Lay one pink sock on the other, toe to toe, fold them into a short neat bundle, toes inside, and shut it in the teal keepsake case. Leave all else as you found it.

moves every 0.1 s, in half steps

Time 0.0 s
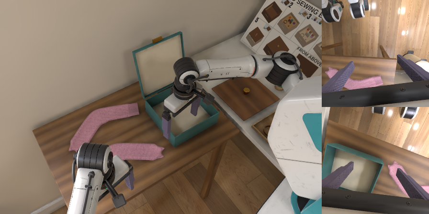C552 R522716395500600500429500430128e596659408 L470706322500600500429500429128e467648247

hold
B502500495
B507500482
B514500465
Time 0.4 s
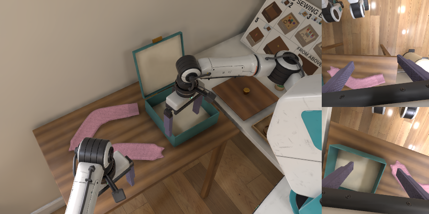C552 R525716399500600500426500432128e597659409 L470706327500600500427500432128e465648251

R502502504 L500500504 B520499450
B524498440
L501500503 B526498435
L502500501 B525499436
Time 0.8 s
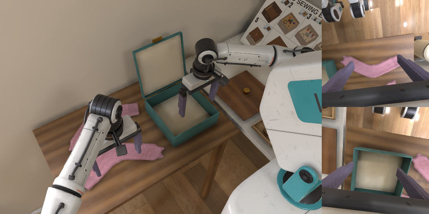C552 R540716418500600500415500447128e613659414 L473706358500600500416500446128e455648282

B523499442
B519499452
B513499466
L499500497 B506500483
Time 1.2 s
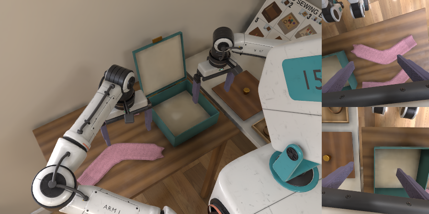C552 R553716430500600500409500458128e626659416 L479706379500600499409500458128e450648309

R498498499
R497498498 L498500496
hold
hold
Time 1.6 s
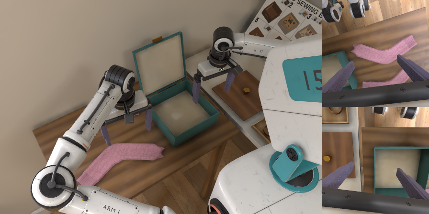C552 R553716429500600500409500458128e626659416 L479706378500600500409500458128e450648310

R515498502 L483502504500494500460
R532494502 L462506507500484500460
R554490504 L439512511501474498460
R573488508 L421516516503468499500
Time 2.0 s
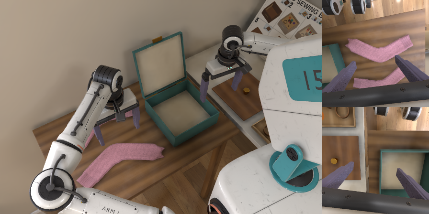C552 R560715430500600500409500458128e633658416 L471707380501600500415501448116e449650308

R585486509 L411524517503464499460
R591486510 L407532516503462499460
R592484509 L408540518503462499460
R592484509 L411546517502464501460e500510507
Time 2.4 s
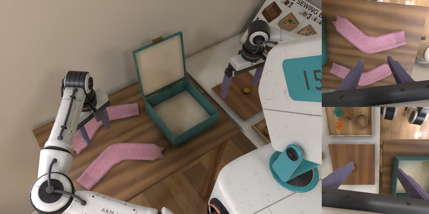C552 R581711432499600500409500458128e651659414 L449715384502600502435503424060e448654308

R587486508 L415554517502466501468
R576488508 L418556517502468501500
R556490505 L424558516502470501500
R538494503 L431554515502472501500
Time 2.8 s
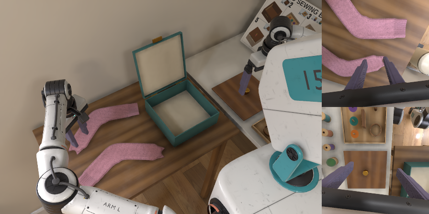C552 R596709433499600500409500458128e665659409 L431727387502600503455503411039e449658312

R519498503 L449542513502480501500
L469528508502488501500
L485514505502494501500
L496504502502498501500
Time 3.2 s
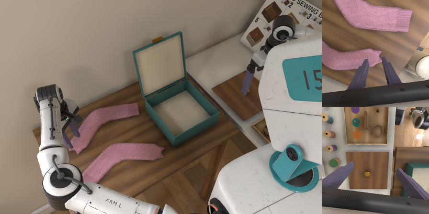C552 R598709434500600500409500458128e666659408 L425733388502600503463504407039e450661316

L499500502
hold
L500502500
L502518501
L502536501
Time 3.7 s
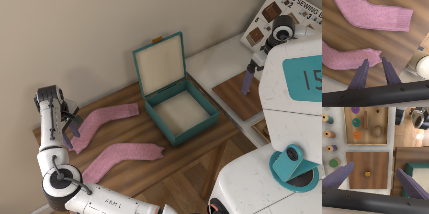C552 R598709434500600500409500458128e666659408 L425734389502600504463504407039e450662315

L502542501
L500540500
L500536500
L500530500
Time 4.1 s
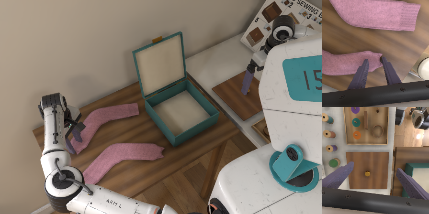C552 R598709434500600500409500458128e666659408 L425743389502600504463504407039e450666316

L500516500
L500506500
L500504500500500500490
L500504500500500500490
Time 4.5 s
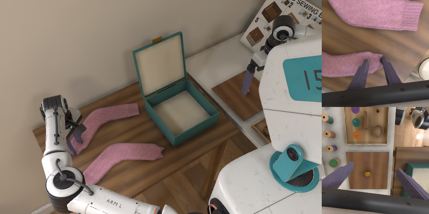C552 R598709434500600500409500458128e666659408 L425745389501600504463504407039e450667316

L500504500500500500490
L500504500500500500495
hold
hold
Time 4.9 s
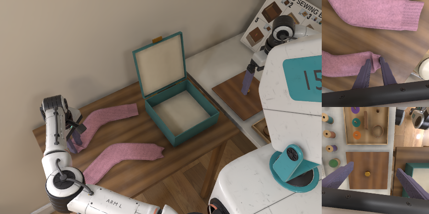C552 R598709434500600500409500458128e666659408 L425745389501600504463504407027e450667316

hold
hold
L500504500500500500490
L501504506500500500490
L504504509500500500492
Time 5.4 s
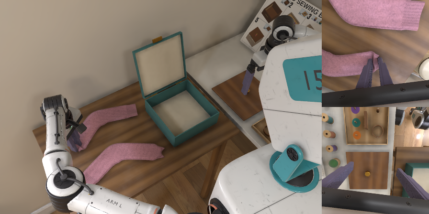C552 R598709434500600500409500458128e666659408 L426745390501600504463504407008e450667317

L506504513500500500492
L508504514500500500495
L508504514
L504504512
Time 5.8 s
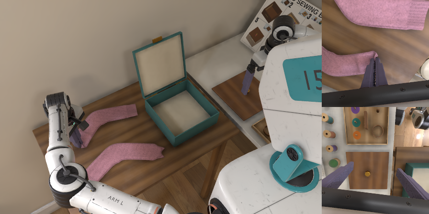C552 R598709434500600500409500458128e666659408 L427745392501600504463504407003e451667319

hold
hold
hold
L505488503e500488504
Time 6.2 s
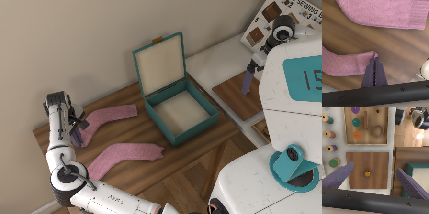C552 R598709434500600500409500458128e666659408 L427745393501600504463504407003e451667320

L507468507e503476507
L511448509499502502500
L511438505500504504500
R500498500 L508424498499510513500
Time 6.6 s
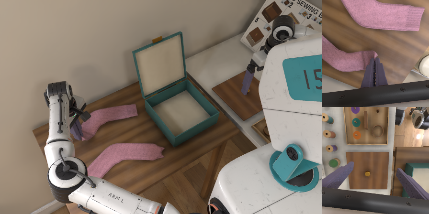C552 R598709434500600500409500458128e666659408 L429733394498600504461503408003e451661320

L506414490496516521500
L507406485496520526500
L508404484496522528500
L508404484496522528500e502452475
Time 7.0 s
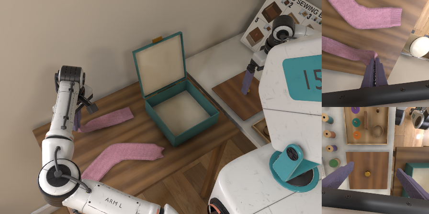C552 R598708434500600500409500458128e666659408 L431712391479598504447492415003e450652314

L506404483496520528500e504452479
L506404483496520528500e506454483
L506404483496522528500
L505410477496522528500
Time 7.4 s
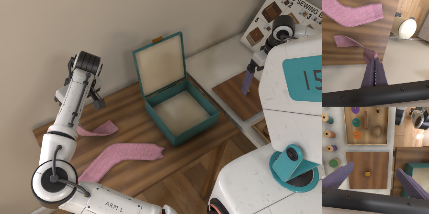C552 R598708434500600500409500458128e666659408 L432691387459591508438478425003e451643309

L504416467497520527500
L501426451497518524500
L499432438495514518500
L497444422498510515500
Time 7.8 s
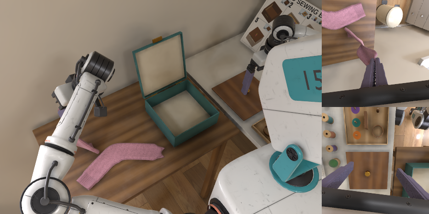C552 R598708434500600500409500458128e666659408 L432675376445583512433466434003e450639299

L495456411497510512500
L491464409497508512500e494514420
L492470416496506510500
L496478436497506508500
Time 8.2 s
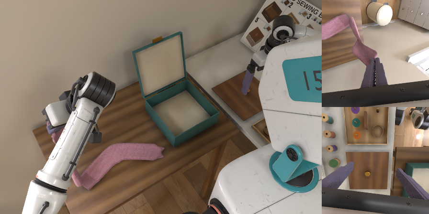C552 R598708434500600500409500458128e666659408 L431667357439578516432459439003e449642283

L496486457
L497494479
L499498494497500501500
hold
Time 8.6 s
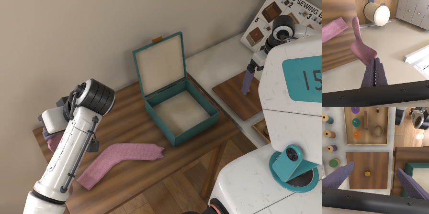C552 R598708434500600500409500458128e666659408 L430666353438577515432458440003e448644278

hold
hold
hold
hold
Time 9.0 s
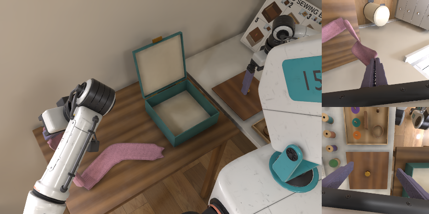C552 R598708434500600500409500458128e666659408 L430666353438577515432458440003e448644278

hold
hold
hold
hold
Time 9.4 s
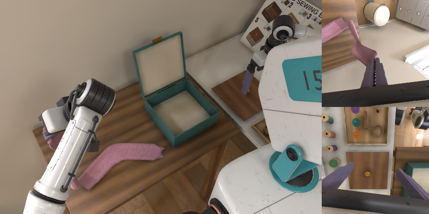C552 R598708434500600500409500458128e666659408 L430666353438577515432458440003e448644278

hold
hold
hold
hold
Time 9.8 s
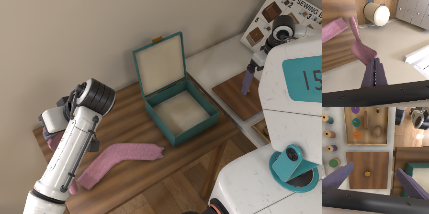C552 R598708434500600500409500458128e666659408 L430666353438577515432458440003e448644278

hold
hold
hold
hold
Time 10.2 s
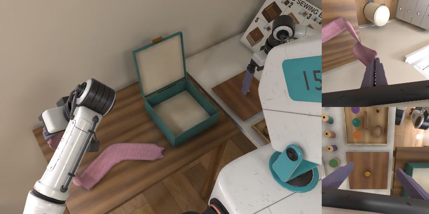C552 R598708434500600500409500458128e666659408 L430666353438577515432458440003e448644278

hold
hold
hold
L513512506
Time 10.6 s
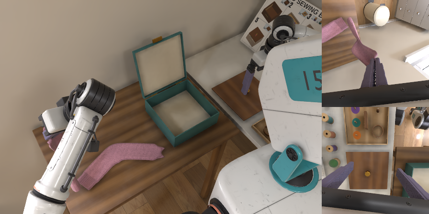C552 R598708434500600500409500458128e666659408 L431666353438577515432458440003e448644278

L529524514
L544538523
L554550527
L554560527
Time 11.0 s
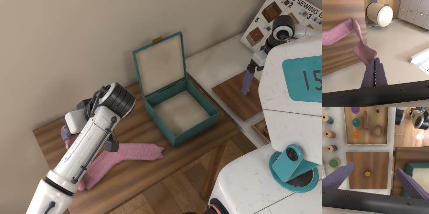C552 R598708434500600500409500458128e666659408 L441675358438577515433457440003e448643283

L552566526e500492533
L549568527
L547570527499502497500
L549574531500506493500
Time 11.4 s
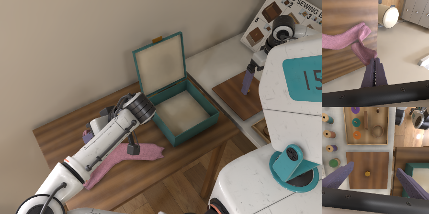C552 R598708434500600500409500458128e666659408 L451691364438577515432458440003e448642292

L554574534500512488500
L551566535499512487500
L546558536498512489500e502506537
L535544531491518487500e504500527
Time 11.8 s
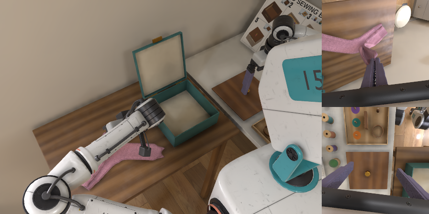C552 R598708434500600500409500458128e666659408 L461703371445582519425462446003e449644302

L525532528484524488500
L519524526480526487500
L519524526477528488500
L517522525479528489500
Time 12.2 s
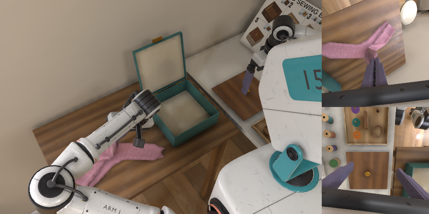C552 R598708434500600500409500458128e666659408 L466710377457589515413463467003e450644307

L520524525479526489500
L528530523479526489500
L535538523479524489500
L545546519479524489500
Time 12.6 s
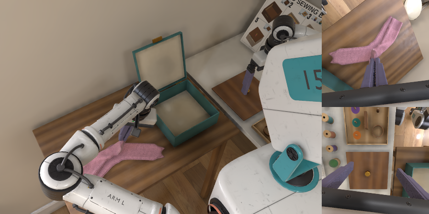C552 R598708434500600500409500458128e666659408 L473718383468595506405468493003e452646315

L552552514479524489500
L558556509488516485500e516516541
L561558505496506483500
L559556500500500481500
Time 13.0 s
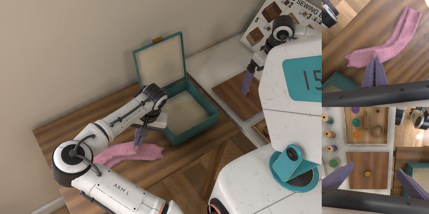C552 R598708434500600500409500458128e666659408 L486730384478598500402478505003e455650325

L556552498500500481500
L546542498501500484500
L534532498501500487527
L527526498500500488500
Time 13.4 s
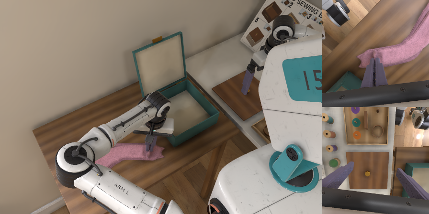C552 R598708434500600500409500458128e666659408 L495739384489599501401489504003e455656327

L522520500499500490500
L513512501
hold
hold
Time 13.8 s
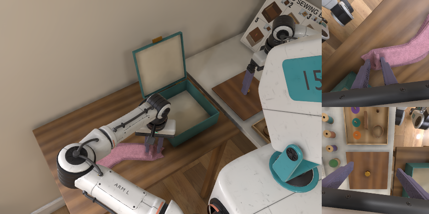C552 R598708434500600500409500458128e666659408 L497741384493600500400493504030e455658327

hold
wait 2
L506494499500500500524
L513488499
L517486499
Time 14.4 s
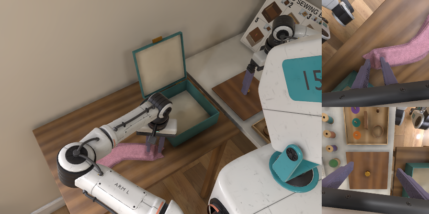C552 R598708434500600500409500458128e666659408 L499739384493600500400493504035e456657328

L514488500
L507494500
hold
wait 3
L498502499500500500512
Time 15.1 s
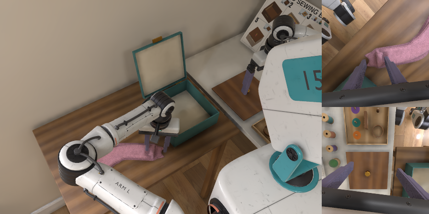C552 R598708434500600500409500458128e666659408 L500738384493600500400493504054e456656328

L497508498
L496518500
L496524500500500500488
L497518501e498502499
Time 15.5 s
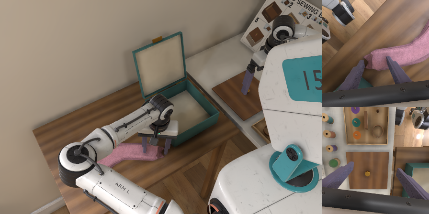C552 R598708434500600500409500458128e666659408 L500742383493600500400493504066e456658328

L500508500500500500468e500496500
L507502500
L514500500500500500460
L517498499500500500469
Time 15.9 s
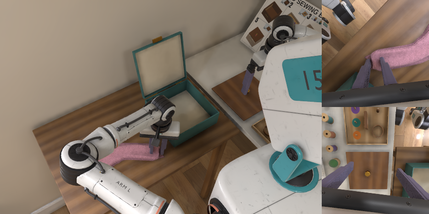C552 R598708434500600500409500458128e666659408 L501743383493600500400493504018e457658329

L517498499
L519498500
L519498500500500500518
L510492499
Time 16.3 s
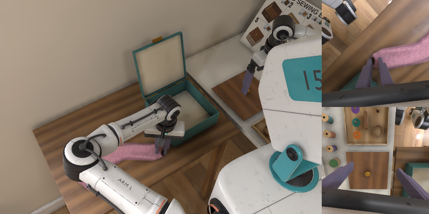C552 R598708434500600500409500458128e666659408 L505742383493600500400493504018e458658332

L501486498500500500536
L490482501
L483484501
L478488500
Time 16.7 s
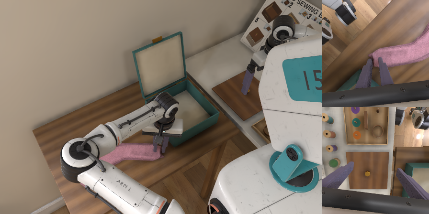C552 R598708434500600500409500458128e666659408 L503739383493600500400493504018e457656330

L481494500
L490498501
hold
hold
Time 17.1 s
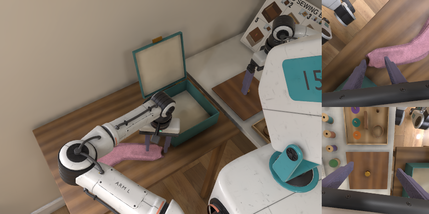C552 R598708434500600500409500458128e666659408 L501738383493600500400493504054e456656328

hold
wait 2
L498510499
L498518499
L500524500
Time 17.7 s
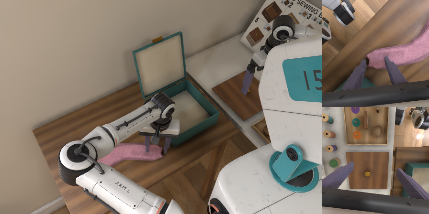C552 R598708434500600500409500458128e666659408 L501740383493600500400493504054e456657329

L500524500
L500522500
L500520500
L500512500
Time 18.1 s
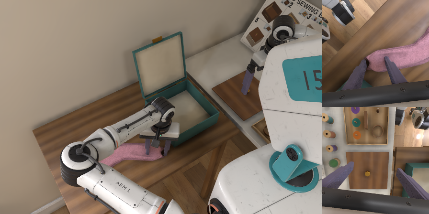C552 R598708434500600500409500458128e666659408 L501744383493600500400493504054e456659329

hold
L500506500500500500490
L500506500500500500490
L500506500500500500490
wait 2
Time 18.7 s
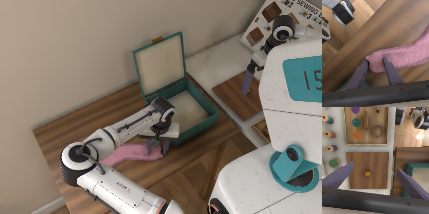C552 R598708434500600500409500458128e666659408 L501745383493600500400493504044e456660329

L498506499500500500496
hold
hold
L496506500500500500490
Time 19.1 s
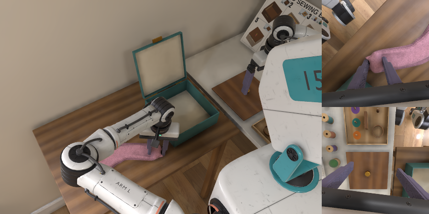C552 R598708434500600500409500458128e666659408 L501745383493600500400493504040e456660329

L491506499500500500490
L487506499500500500490
L481506500500500500490e493496488
L481506500500500500490e493496488
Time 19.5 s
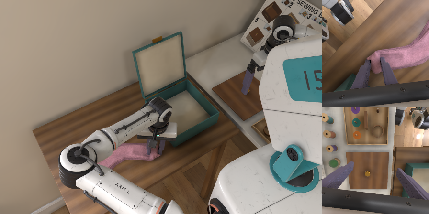C552 R598708434500600500409500458128e666659408 L498745383493600501400493504029e456659328

L482506498500500500490e497498493
L484506499498500499490e495502492
L484506499498500499490
L489508498500500500495
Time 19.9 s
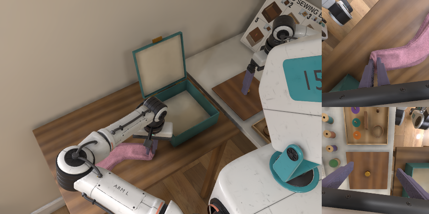C552 R598708434500600500409500458128e666659408 L495744384493600501400493504009e455659326

L494508498500500500495
hold
hold
hold
L492492497499496497500
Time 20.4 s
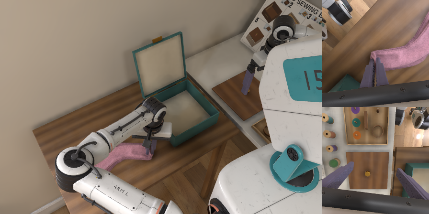C552 R598708434500600500409500458128e666659408 L495744384493600501400493504006e454659326

L488474497499492494500
L479456496499488490500
L472446496499486490500
L460448496499484490500
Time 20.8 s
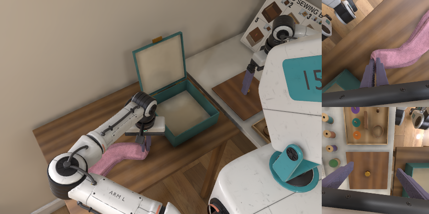C552 R598708434500600500409500458128e666659408 L490736383499600500400499496005e452657320

L449458494501482491500
L440470493501482491500
L437482491500482493500
L434496491500482493500e489502462
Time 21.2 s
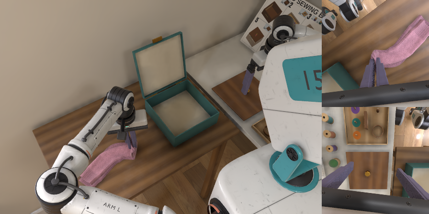C552 R598708434500600500409500458128e666659408 L480729382505600501401505485005e448656310

L436510493502482494500e490502463
L440526493503480492500
L451536495503480492524
L467538496503482492500
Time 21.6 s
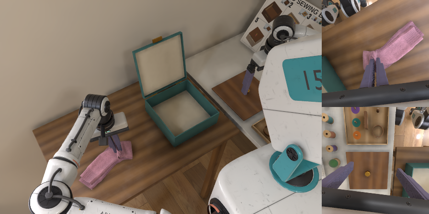C552 R598709434500600500409500458128e666659408 L466733380511599503405512471005e446659304

L481530497503486495500
L491518499
hold
hold
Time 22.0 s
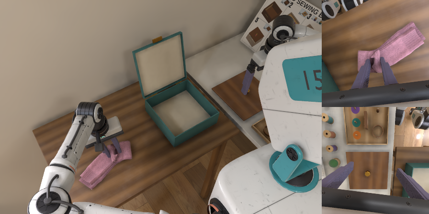C552 R598708434500600500409500458128e666659408 L463738380514599506408515464029e446661302

hold
hold
hold
L485502493496500510500
L470504488493500519500
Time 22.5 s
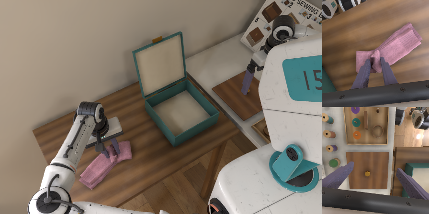C552 R598708434500600500409500458128e666659408 L461738379511599505408512463029e446661302

L460506484493500519500
L455504481494498513524
L456500472497488505500
L460494463499478502500
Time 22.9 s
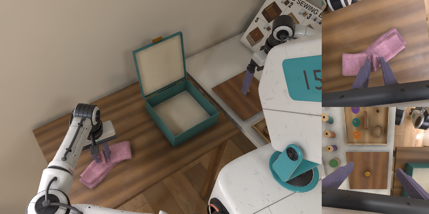C552 R598708434500600500409500458128e666659408 L451739373501600501409502458035e446660300

L461484449503464499500
L461478438505452496500
L464478434503450495500
L465480440503454495500
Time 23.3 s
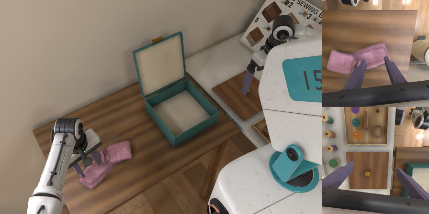C552 R598708434500600500409500458128e666659408 L443734360503600504429505430053e445661285

L474486455502464497500
L483490470499476497500
L491494485499488497500
hold
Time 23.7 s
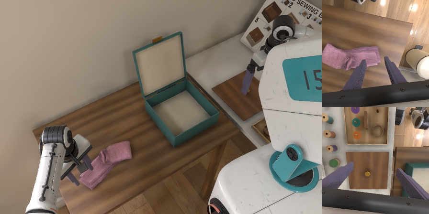C552 R598708434500600500409500458128e666659408 L440732355504600506441507419053e446662276

hold
hold
L503514502
L507526504
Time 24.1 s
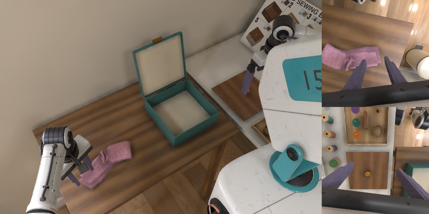C552 R598708434500600500409500458128e666659408 L440734355504600506441507420053e446663276

L508534505
L508536505e500500507
L508534503e500498504
L503528502
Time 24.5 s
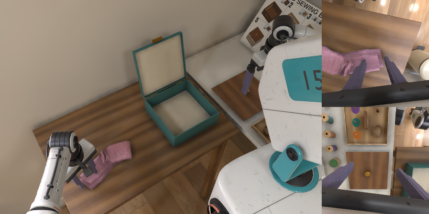C552 R598708434500600500409500458128e666659408 L442742356504600506441507420053e445663278

L500526500
L500522500
L500512500
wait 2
L500508500500500500487
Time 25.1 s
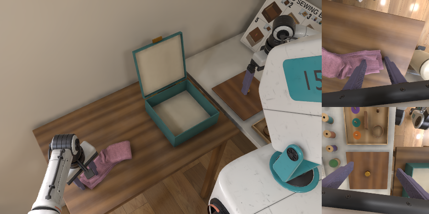C552 R598708434500600500409500458128e666659408 L442745356504600506441507420053e445664279

hold
hold
hold
hold
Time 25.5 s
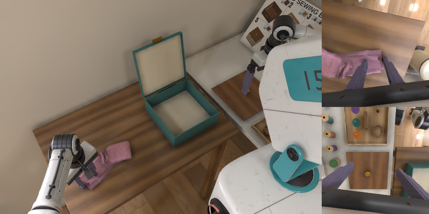C552 R598708434500600500409500458128e666659408 L442745356504600505441506420046e445664279

hold
L501506498500500500486
L504506505
L506508509497500501487
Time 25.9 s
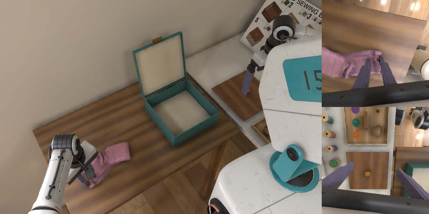C552 R598708434500600500409500458128e666659408 L442745357504600506441508420026e445664279

L510506511
L510508511500500500486
L511508512500500500500
L510508511
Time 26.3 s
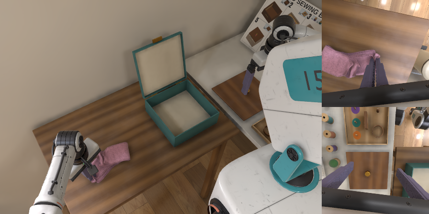C552 R598708434500600500409500458128e666659408 L444744359504600506441507420005e445663282

L508508510
L506508506
hold
hold
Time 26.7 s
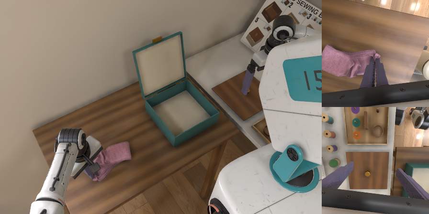C552 R598708434500600500409500458128e666659408 L445744361504600506441507420005e445663283

L505494503497504501500
L510478506495510504500
L513458513491514506500
L517446518491518506500
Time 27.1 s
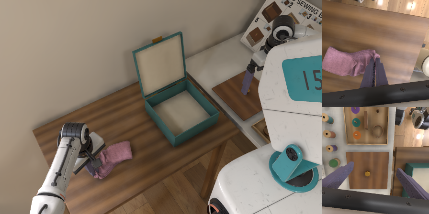C552 R598708434500600500409500458128e666659408 L447740362502600502436503423005e445662286

L527446524491520506500
L536454530494520506500e504474550
L540464537494522506500e506474551
L544476540494522506500e508480558
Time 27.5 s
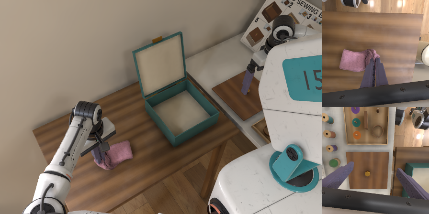C552 R598708434500600500409500458128e666659408 L454729369497600498425496434004e446657296

L546490543494522506500e511486561
L546502543496524507500e514488561
L544518540496526507500
L538530534497526508525
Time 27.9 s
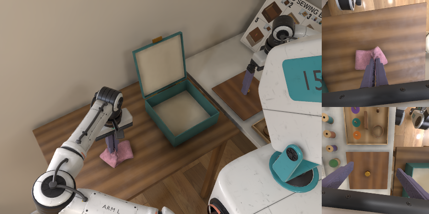C552 R598708434500600500409500458128e666659408 L463729377492600495416490447004e449654310

L525534523498522506500
L513528513497518505500
L506516506498510503500
hold
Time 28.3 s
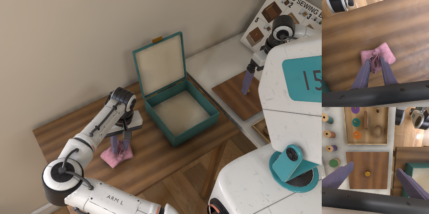C552 R598708434500600500409500458128e666659408 L468735381486599493409485461029e451656317

hold
hold
hold
hold
L518504509505500489500
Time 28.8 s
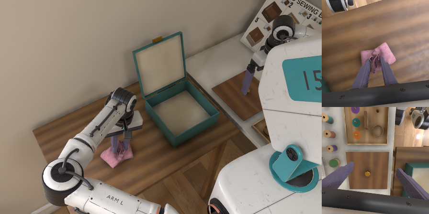C552 R598708434500600500409500458128e666659408 L468735381486599494409485461029e450656316

L537510516509500482500
L545510519508500484500
L549504519505502489520
L546492520503512492500
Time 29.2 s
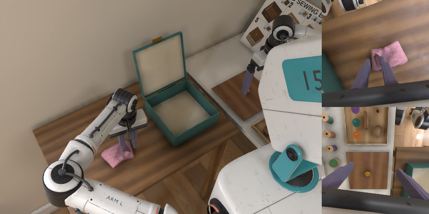C552 R598708434500600500409500458128e666659408 L477737385497600499408497461029e451658317

L538482515502524494540
L521466508500544496540e504482505
L507456504501562498540
L491466499500570500540
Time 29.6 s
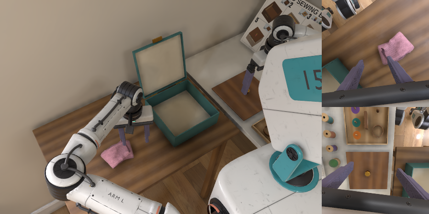C552 R598708434500600500409500458128e666659408 L482730388500600500400500492069e452655319

L479482492500572500540
L471490489500572500540
L468492487499572502540e493500481
L470494488499572502534e495494482
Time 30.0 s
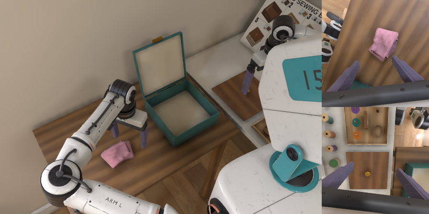C552 R598708434500600500409500458128e666659408 L477727385500600500411500545108e450656315

L469494490500572500500
L470494491500570500500
L471494489500566500500
L478496491500554500500
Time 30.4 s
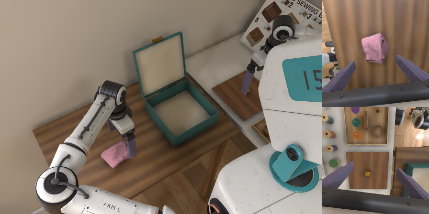C552 R598708434500600500409500458128e666659408 L470726383500600500445500584120e449656311

L485496493500536500500
L492498497499518502500
hold
hold
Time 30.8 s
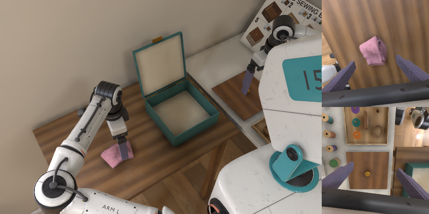C552 R598708434500600500409500458128e666659408 L468725382500600500461500592120e448657310

hold
L495514497
L488532492
L485546490
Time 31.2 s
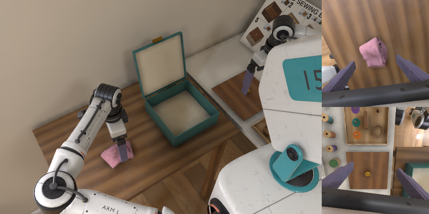C552 R598708434500600500409500458128e666659408 L467727382500600499460500592120e448658309

L485552490e496512488
L490554494
L495550497502500501460
L499544497500500500460
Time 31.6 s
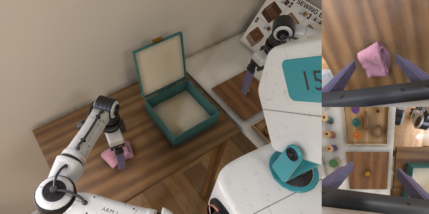C552 R598708434500600500409500458128e666659408 L465740380500600500460500592120e447661308

L500534500500500500460
L502518501
L500506500500500500460
L500500500500500500490
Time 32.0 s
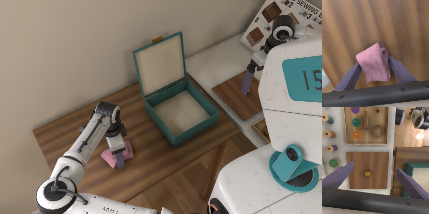C552 R598708434500600500409500458128e666659408 L465745380500600500461500592080e447663308

L500500500500500500490
L500498500500500500490
L500498500500500500490
L500500500500500500490
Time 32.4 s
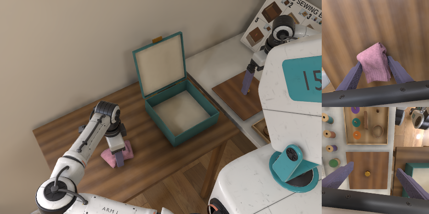C552 R598708434500600500409500458128e666659408 L465744380500600499461500592070e447663308

L500500500500500500490
L500500500500500500490
L500500500500500500490
L500500500500500500490
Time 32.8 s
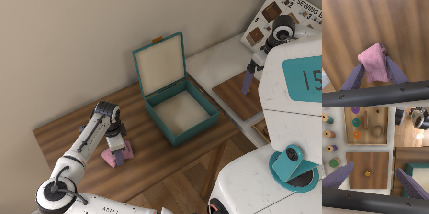C552 R598708434500600500409500458128e666659408 L465745380500600499461500592060e447663308

L500500500500500500490
L500500500500500500490
L500500500500500500490
L500500500500500500490
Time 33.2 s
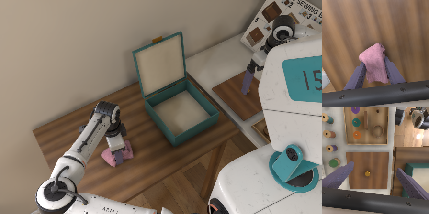C552 R598708434500600500409500458128e666659408 L465745380500600499461500592050e447663308

L500500500500500500490
L500500500500500500490
L500500500500500500490
L500500500500500500492
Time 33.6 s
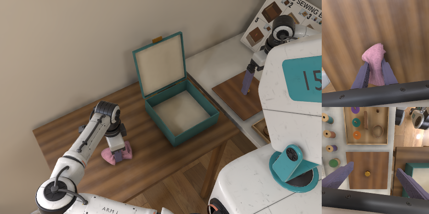C552 R598708434500600500409500458128e666659408 L465744380500600499461500592030e447663308

hold
hold
L500482500
L500462500
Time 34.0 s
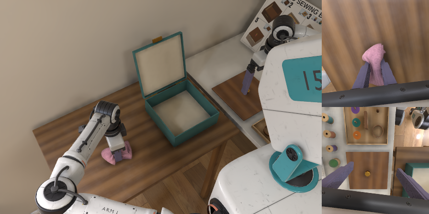C552 R598708434500600500409500458128e666659408 L465743380500600499461500592027e447663308

L505442503
L510428506
L516414512e506462509
L525406516500500500500
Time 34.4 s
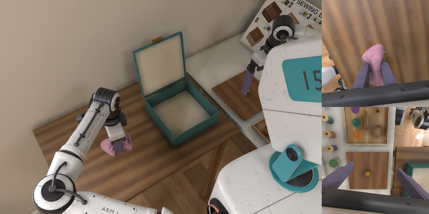C552 R598709434500600500409500458128e666659408 L467728381500600500461500592027e448657309

L544414528500498500500
L561434541500496500500
L575462553498494499500
L586486559500494500500e537484576
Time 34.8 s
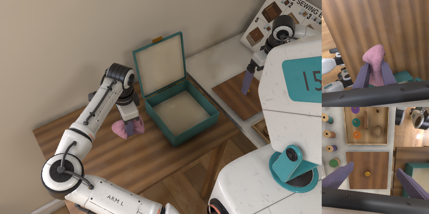C552 R598708434500600500409500458128e666659408 L479713390500600500458500591027e453651320

L590500560500494500500e543486577
L587502560500492500500e551488577
L587504560501492498500e554494572
L589502561501494498500e561498572
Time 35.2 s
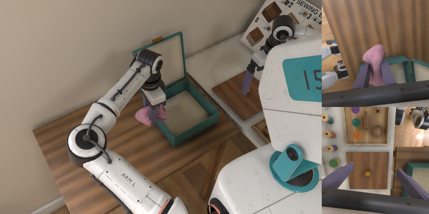C552 R598709434500600500409500458128e666659408 L498713403500600499453500588027e464648337

L589502561501494498500e566498568
L589502561502492501500
L584502558502492501500
L578502552503494499500
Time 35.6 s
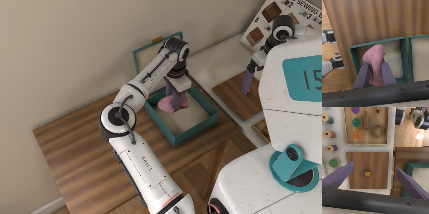C552 R598708434500600500409500458128e666659408 L518714416500600499448501586027e480648352

L560500540503496499500
L539500527
L519500515
hold
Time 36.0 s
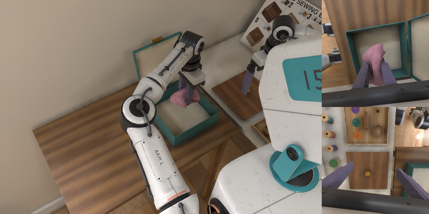C552 R598708434500600500409500458128e666659408 L527714422500600500447500585027e490650357

hold
hold
hold
hold
hold
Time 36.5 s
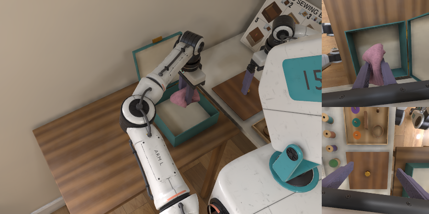C552 R598708434500600500409500458128e666659408 L527714423500600500447500585027e490649357

L494516501500498500500
L492536502e494510498
L494558501
L500572500
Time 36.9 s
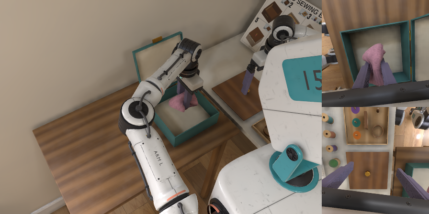C552 R598708434500600500409500458128e666659408 L526723423500600500446500584027e489652357

L500576500
L499570502500498500500
L500558500
L500548500500500500540
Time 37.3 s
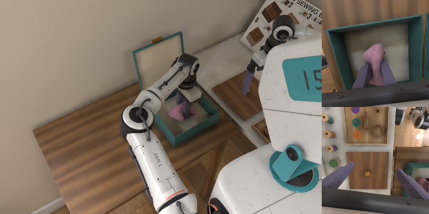C552 R598708434500600500409500458128e666659408 L526737423500600500445500584027e489661358

L500538500500500500540e502514501
L500530500500500500540
L500516500500500500540
L500506500501500498540
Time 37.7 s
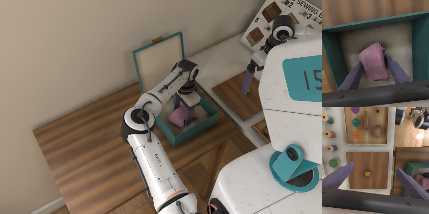C552 R598708434500600500409500458128e666659408 L526743423500600500445500584068e489663359

L500500500501500498528
L500500500500500500500
hold
hold
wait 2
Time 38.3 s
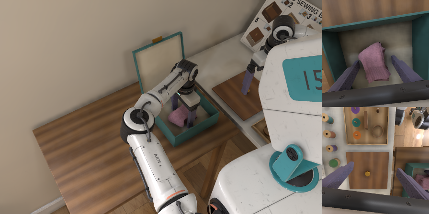C552 R598708434500600500409500458128e666659408 L526743423500600500445500584095e489663359

L500482500
L500462500
L499440502
L498424503502500501492
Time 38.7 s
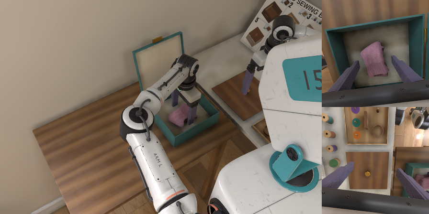C552 R598708434500600500409500458128e666659408 L526735423500600500445500584095e488660358

L494412510510500506500e496444491
L488408519517500513500
L484404525523500517500
L481402530525500516500
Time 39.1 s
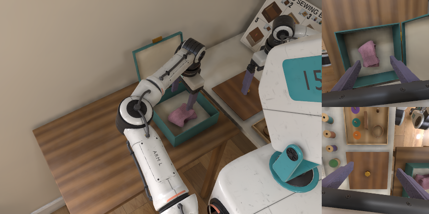C552 R598708434500600500409500458128e666659408 L524718426494599510446489583087e488648356

L478400531527500517500e500442481
L478400531529500518500e504438479
L480400532528500520500
L479402534526500519500
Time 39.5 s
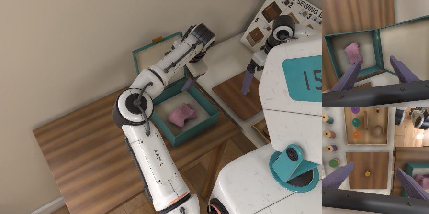C552 R598708434500600500409500458128e666659408 L520696433481593530449464578087e489635352

L472412544527500517500
L464424557525500516500
L457446568522500514500
L455468571519500512500e518500509
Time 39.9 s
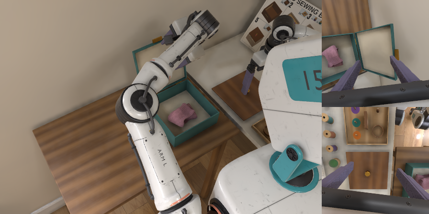C552 R598708434500600500409500458128e666659408 L512677445468582548455442568087e492631351

L462484556514500509500e514504509
L474490538508500505500e510504506
L488496519
hold
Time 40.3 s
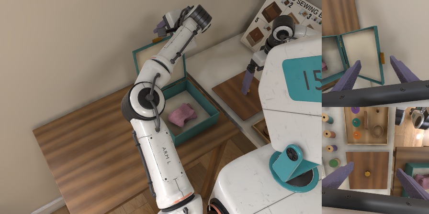C552 R598708434500600500409500458128e666659408 L506674454465577553458436565087e494631352

L500500500502500501500
hold
hold
L494514510500500500505
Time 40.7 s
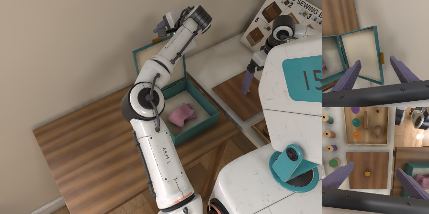C552 R598708434500600500409500458128e666659408 L506674454465577554458436564087e494631352

L486530522
L481542530
L483544527500500500477
L504526493495500497500
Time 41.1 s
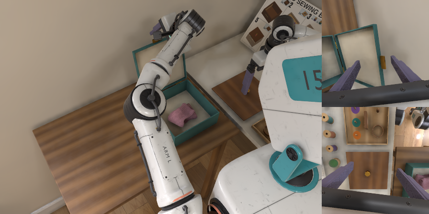C552 R598708434500600500409500458128e666659408 L502682460465577554458436564092e495637355

L529502454490500494460
L543486432486500491460
L551490423483500489460e487472480
L551506423485500490480e484476480
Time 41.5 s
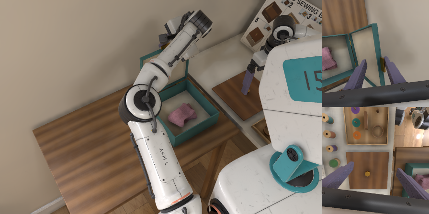C552 R598708434500600500409500458128e666659408 L510681447470583546455445570052e492633352

L550510425488500492500e481484481
L550518425e481486481
L546526427497500498496e483488482
L543538432
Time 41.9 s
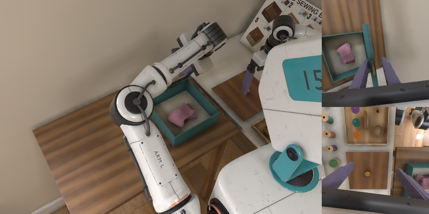C552 R598709434500600500409500458128e666659408 L521685431472586543453449572036e488629348

L540548438498500499530
L537560445
L532568454498500499540
L524572463498500499528
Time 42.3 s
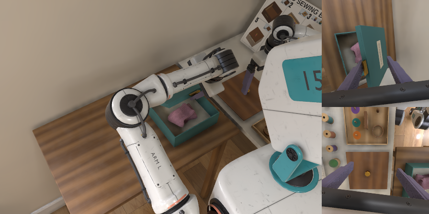C552 R598708434500600500409500458128e666659408 L529697419473586543453449572077e486632348

L518574471498500499516e504516512
L513566480e506516513
L510556485500500500507
L508550488
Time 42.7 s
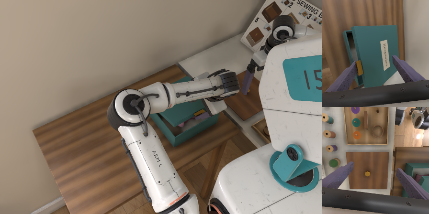C552 R598708434500600500409500458128e666659408 L532711414473586542453450572100e486636351

L509544486
L512530481
L516514475
L519504474
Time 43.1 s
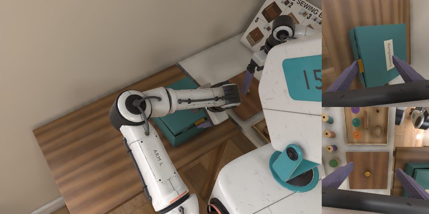C552 R598709434500600500409500458128e666659408 L534718410473586543453449572100e487639352

L517500477
L510500485
hold
hold
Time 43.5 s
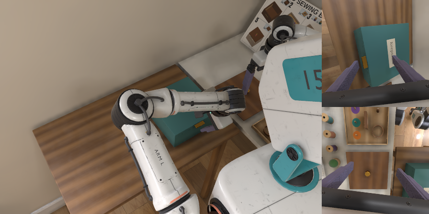C552 R598708434500600500409500458128e666659408 L537718407473586543453449572100e488638353

hold
L501488498498500499528
L503472495
L504452493
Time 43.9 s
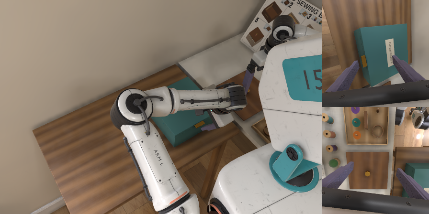C552 R598708434500600500409500458128e666659408 L537714406473587542453450573106e487637352

L506438490e505464484
L506432490
L506436490
L504450493
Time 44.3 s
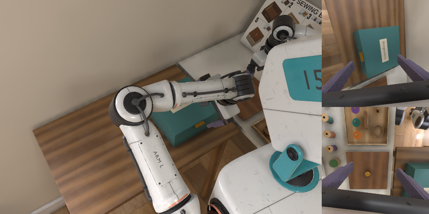C552 R598708434500600500409500458128e666659408 L539700404473587542453450573128e488630348

L502468497
L501484498
hold
hold
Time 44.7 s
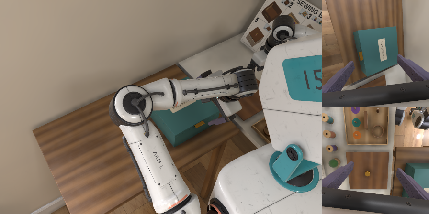C552 R598708434500600500409500458128e666659408 L539697403473587542453450573128e488628347

hold
hold
hold
hold
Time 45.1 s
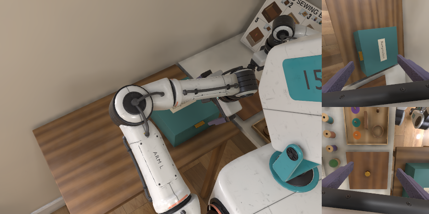C552 R598708434500600500409500458128e666659408 L539697403473587542453450573128e488628347

hold
hold
hold
hold
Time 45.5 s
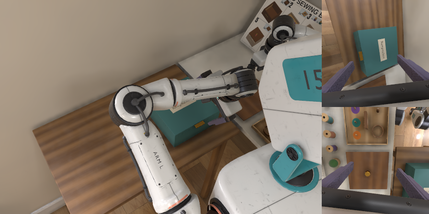C552 R598708434500600500409500458128e666659408 L539697403473587542453450573128e488628347

done
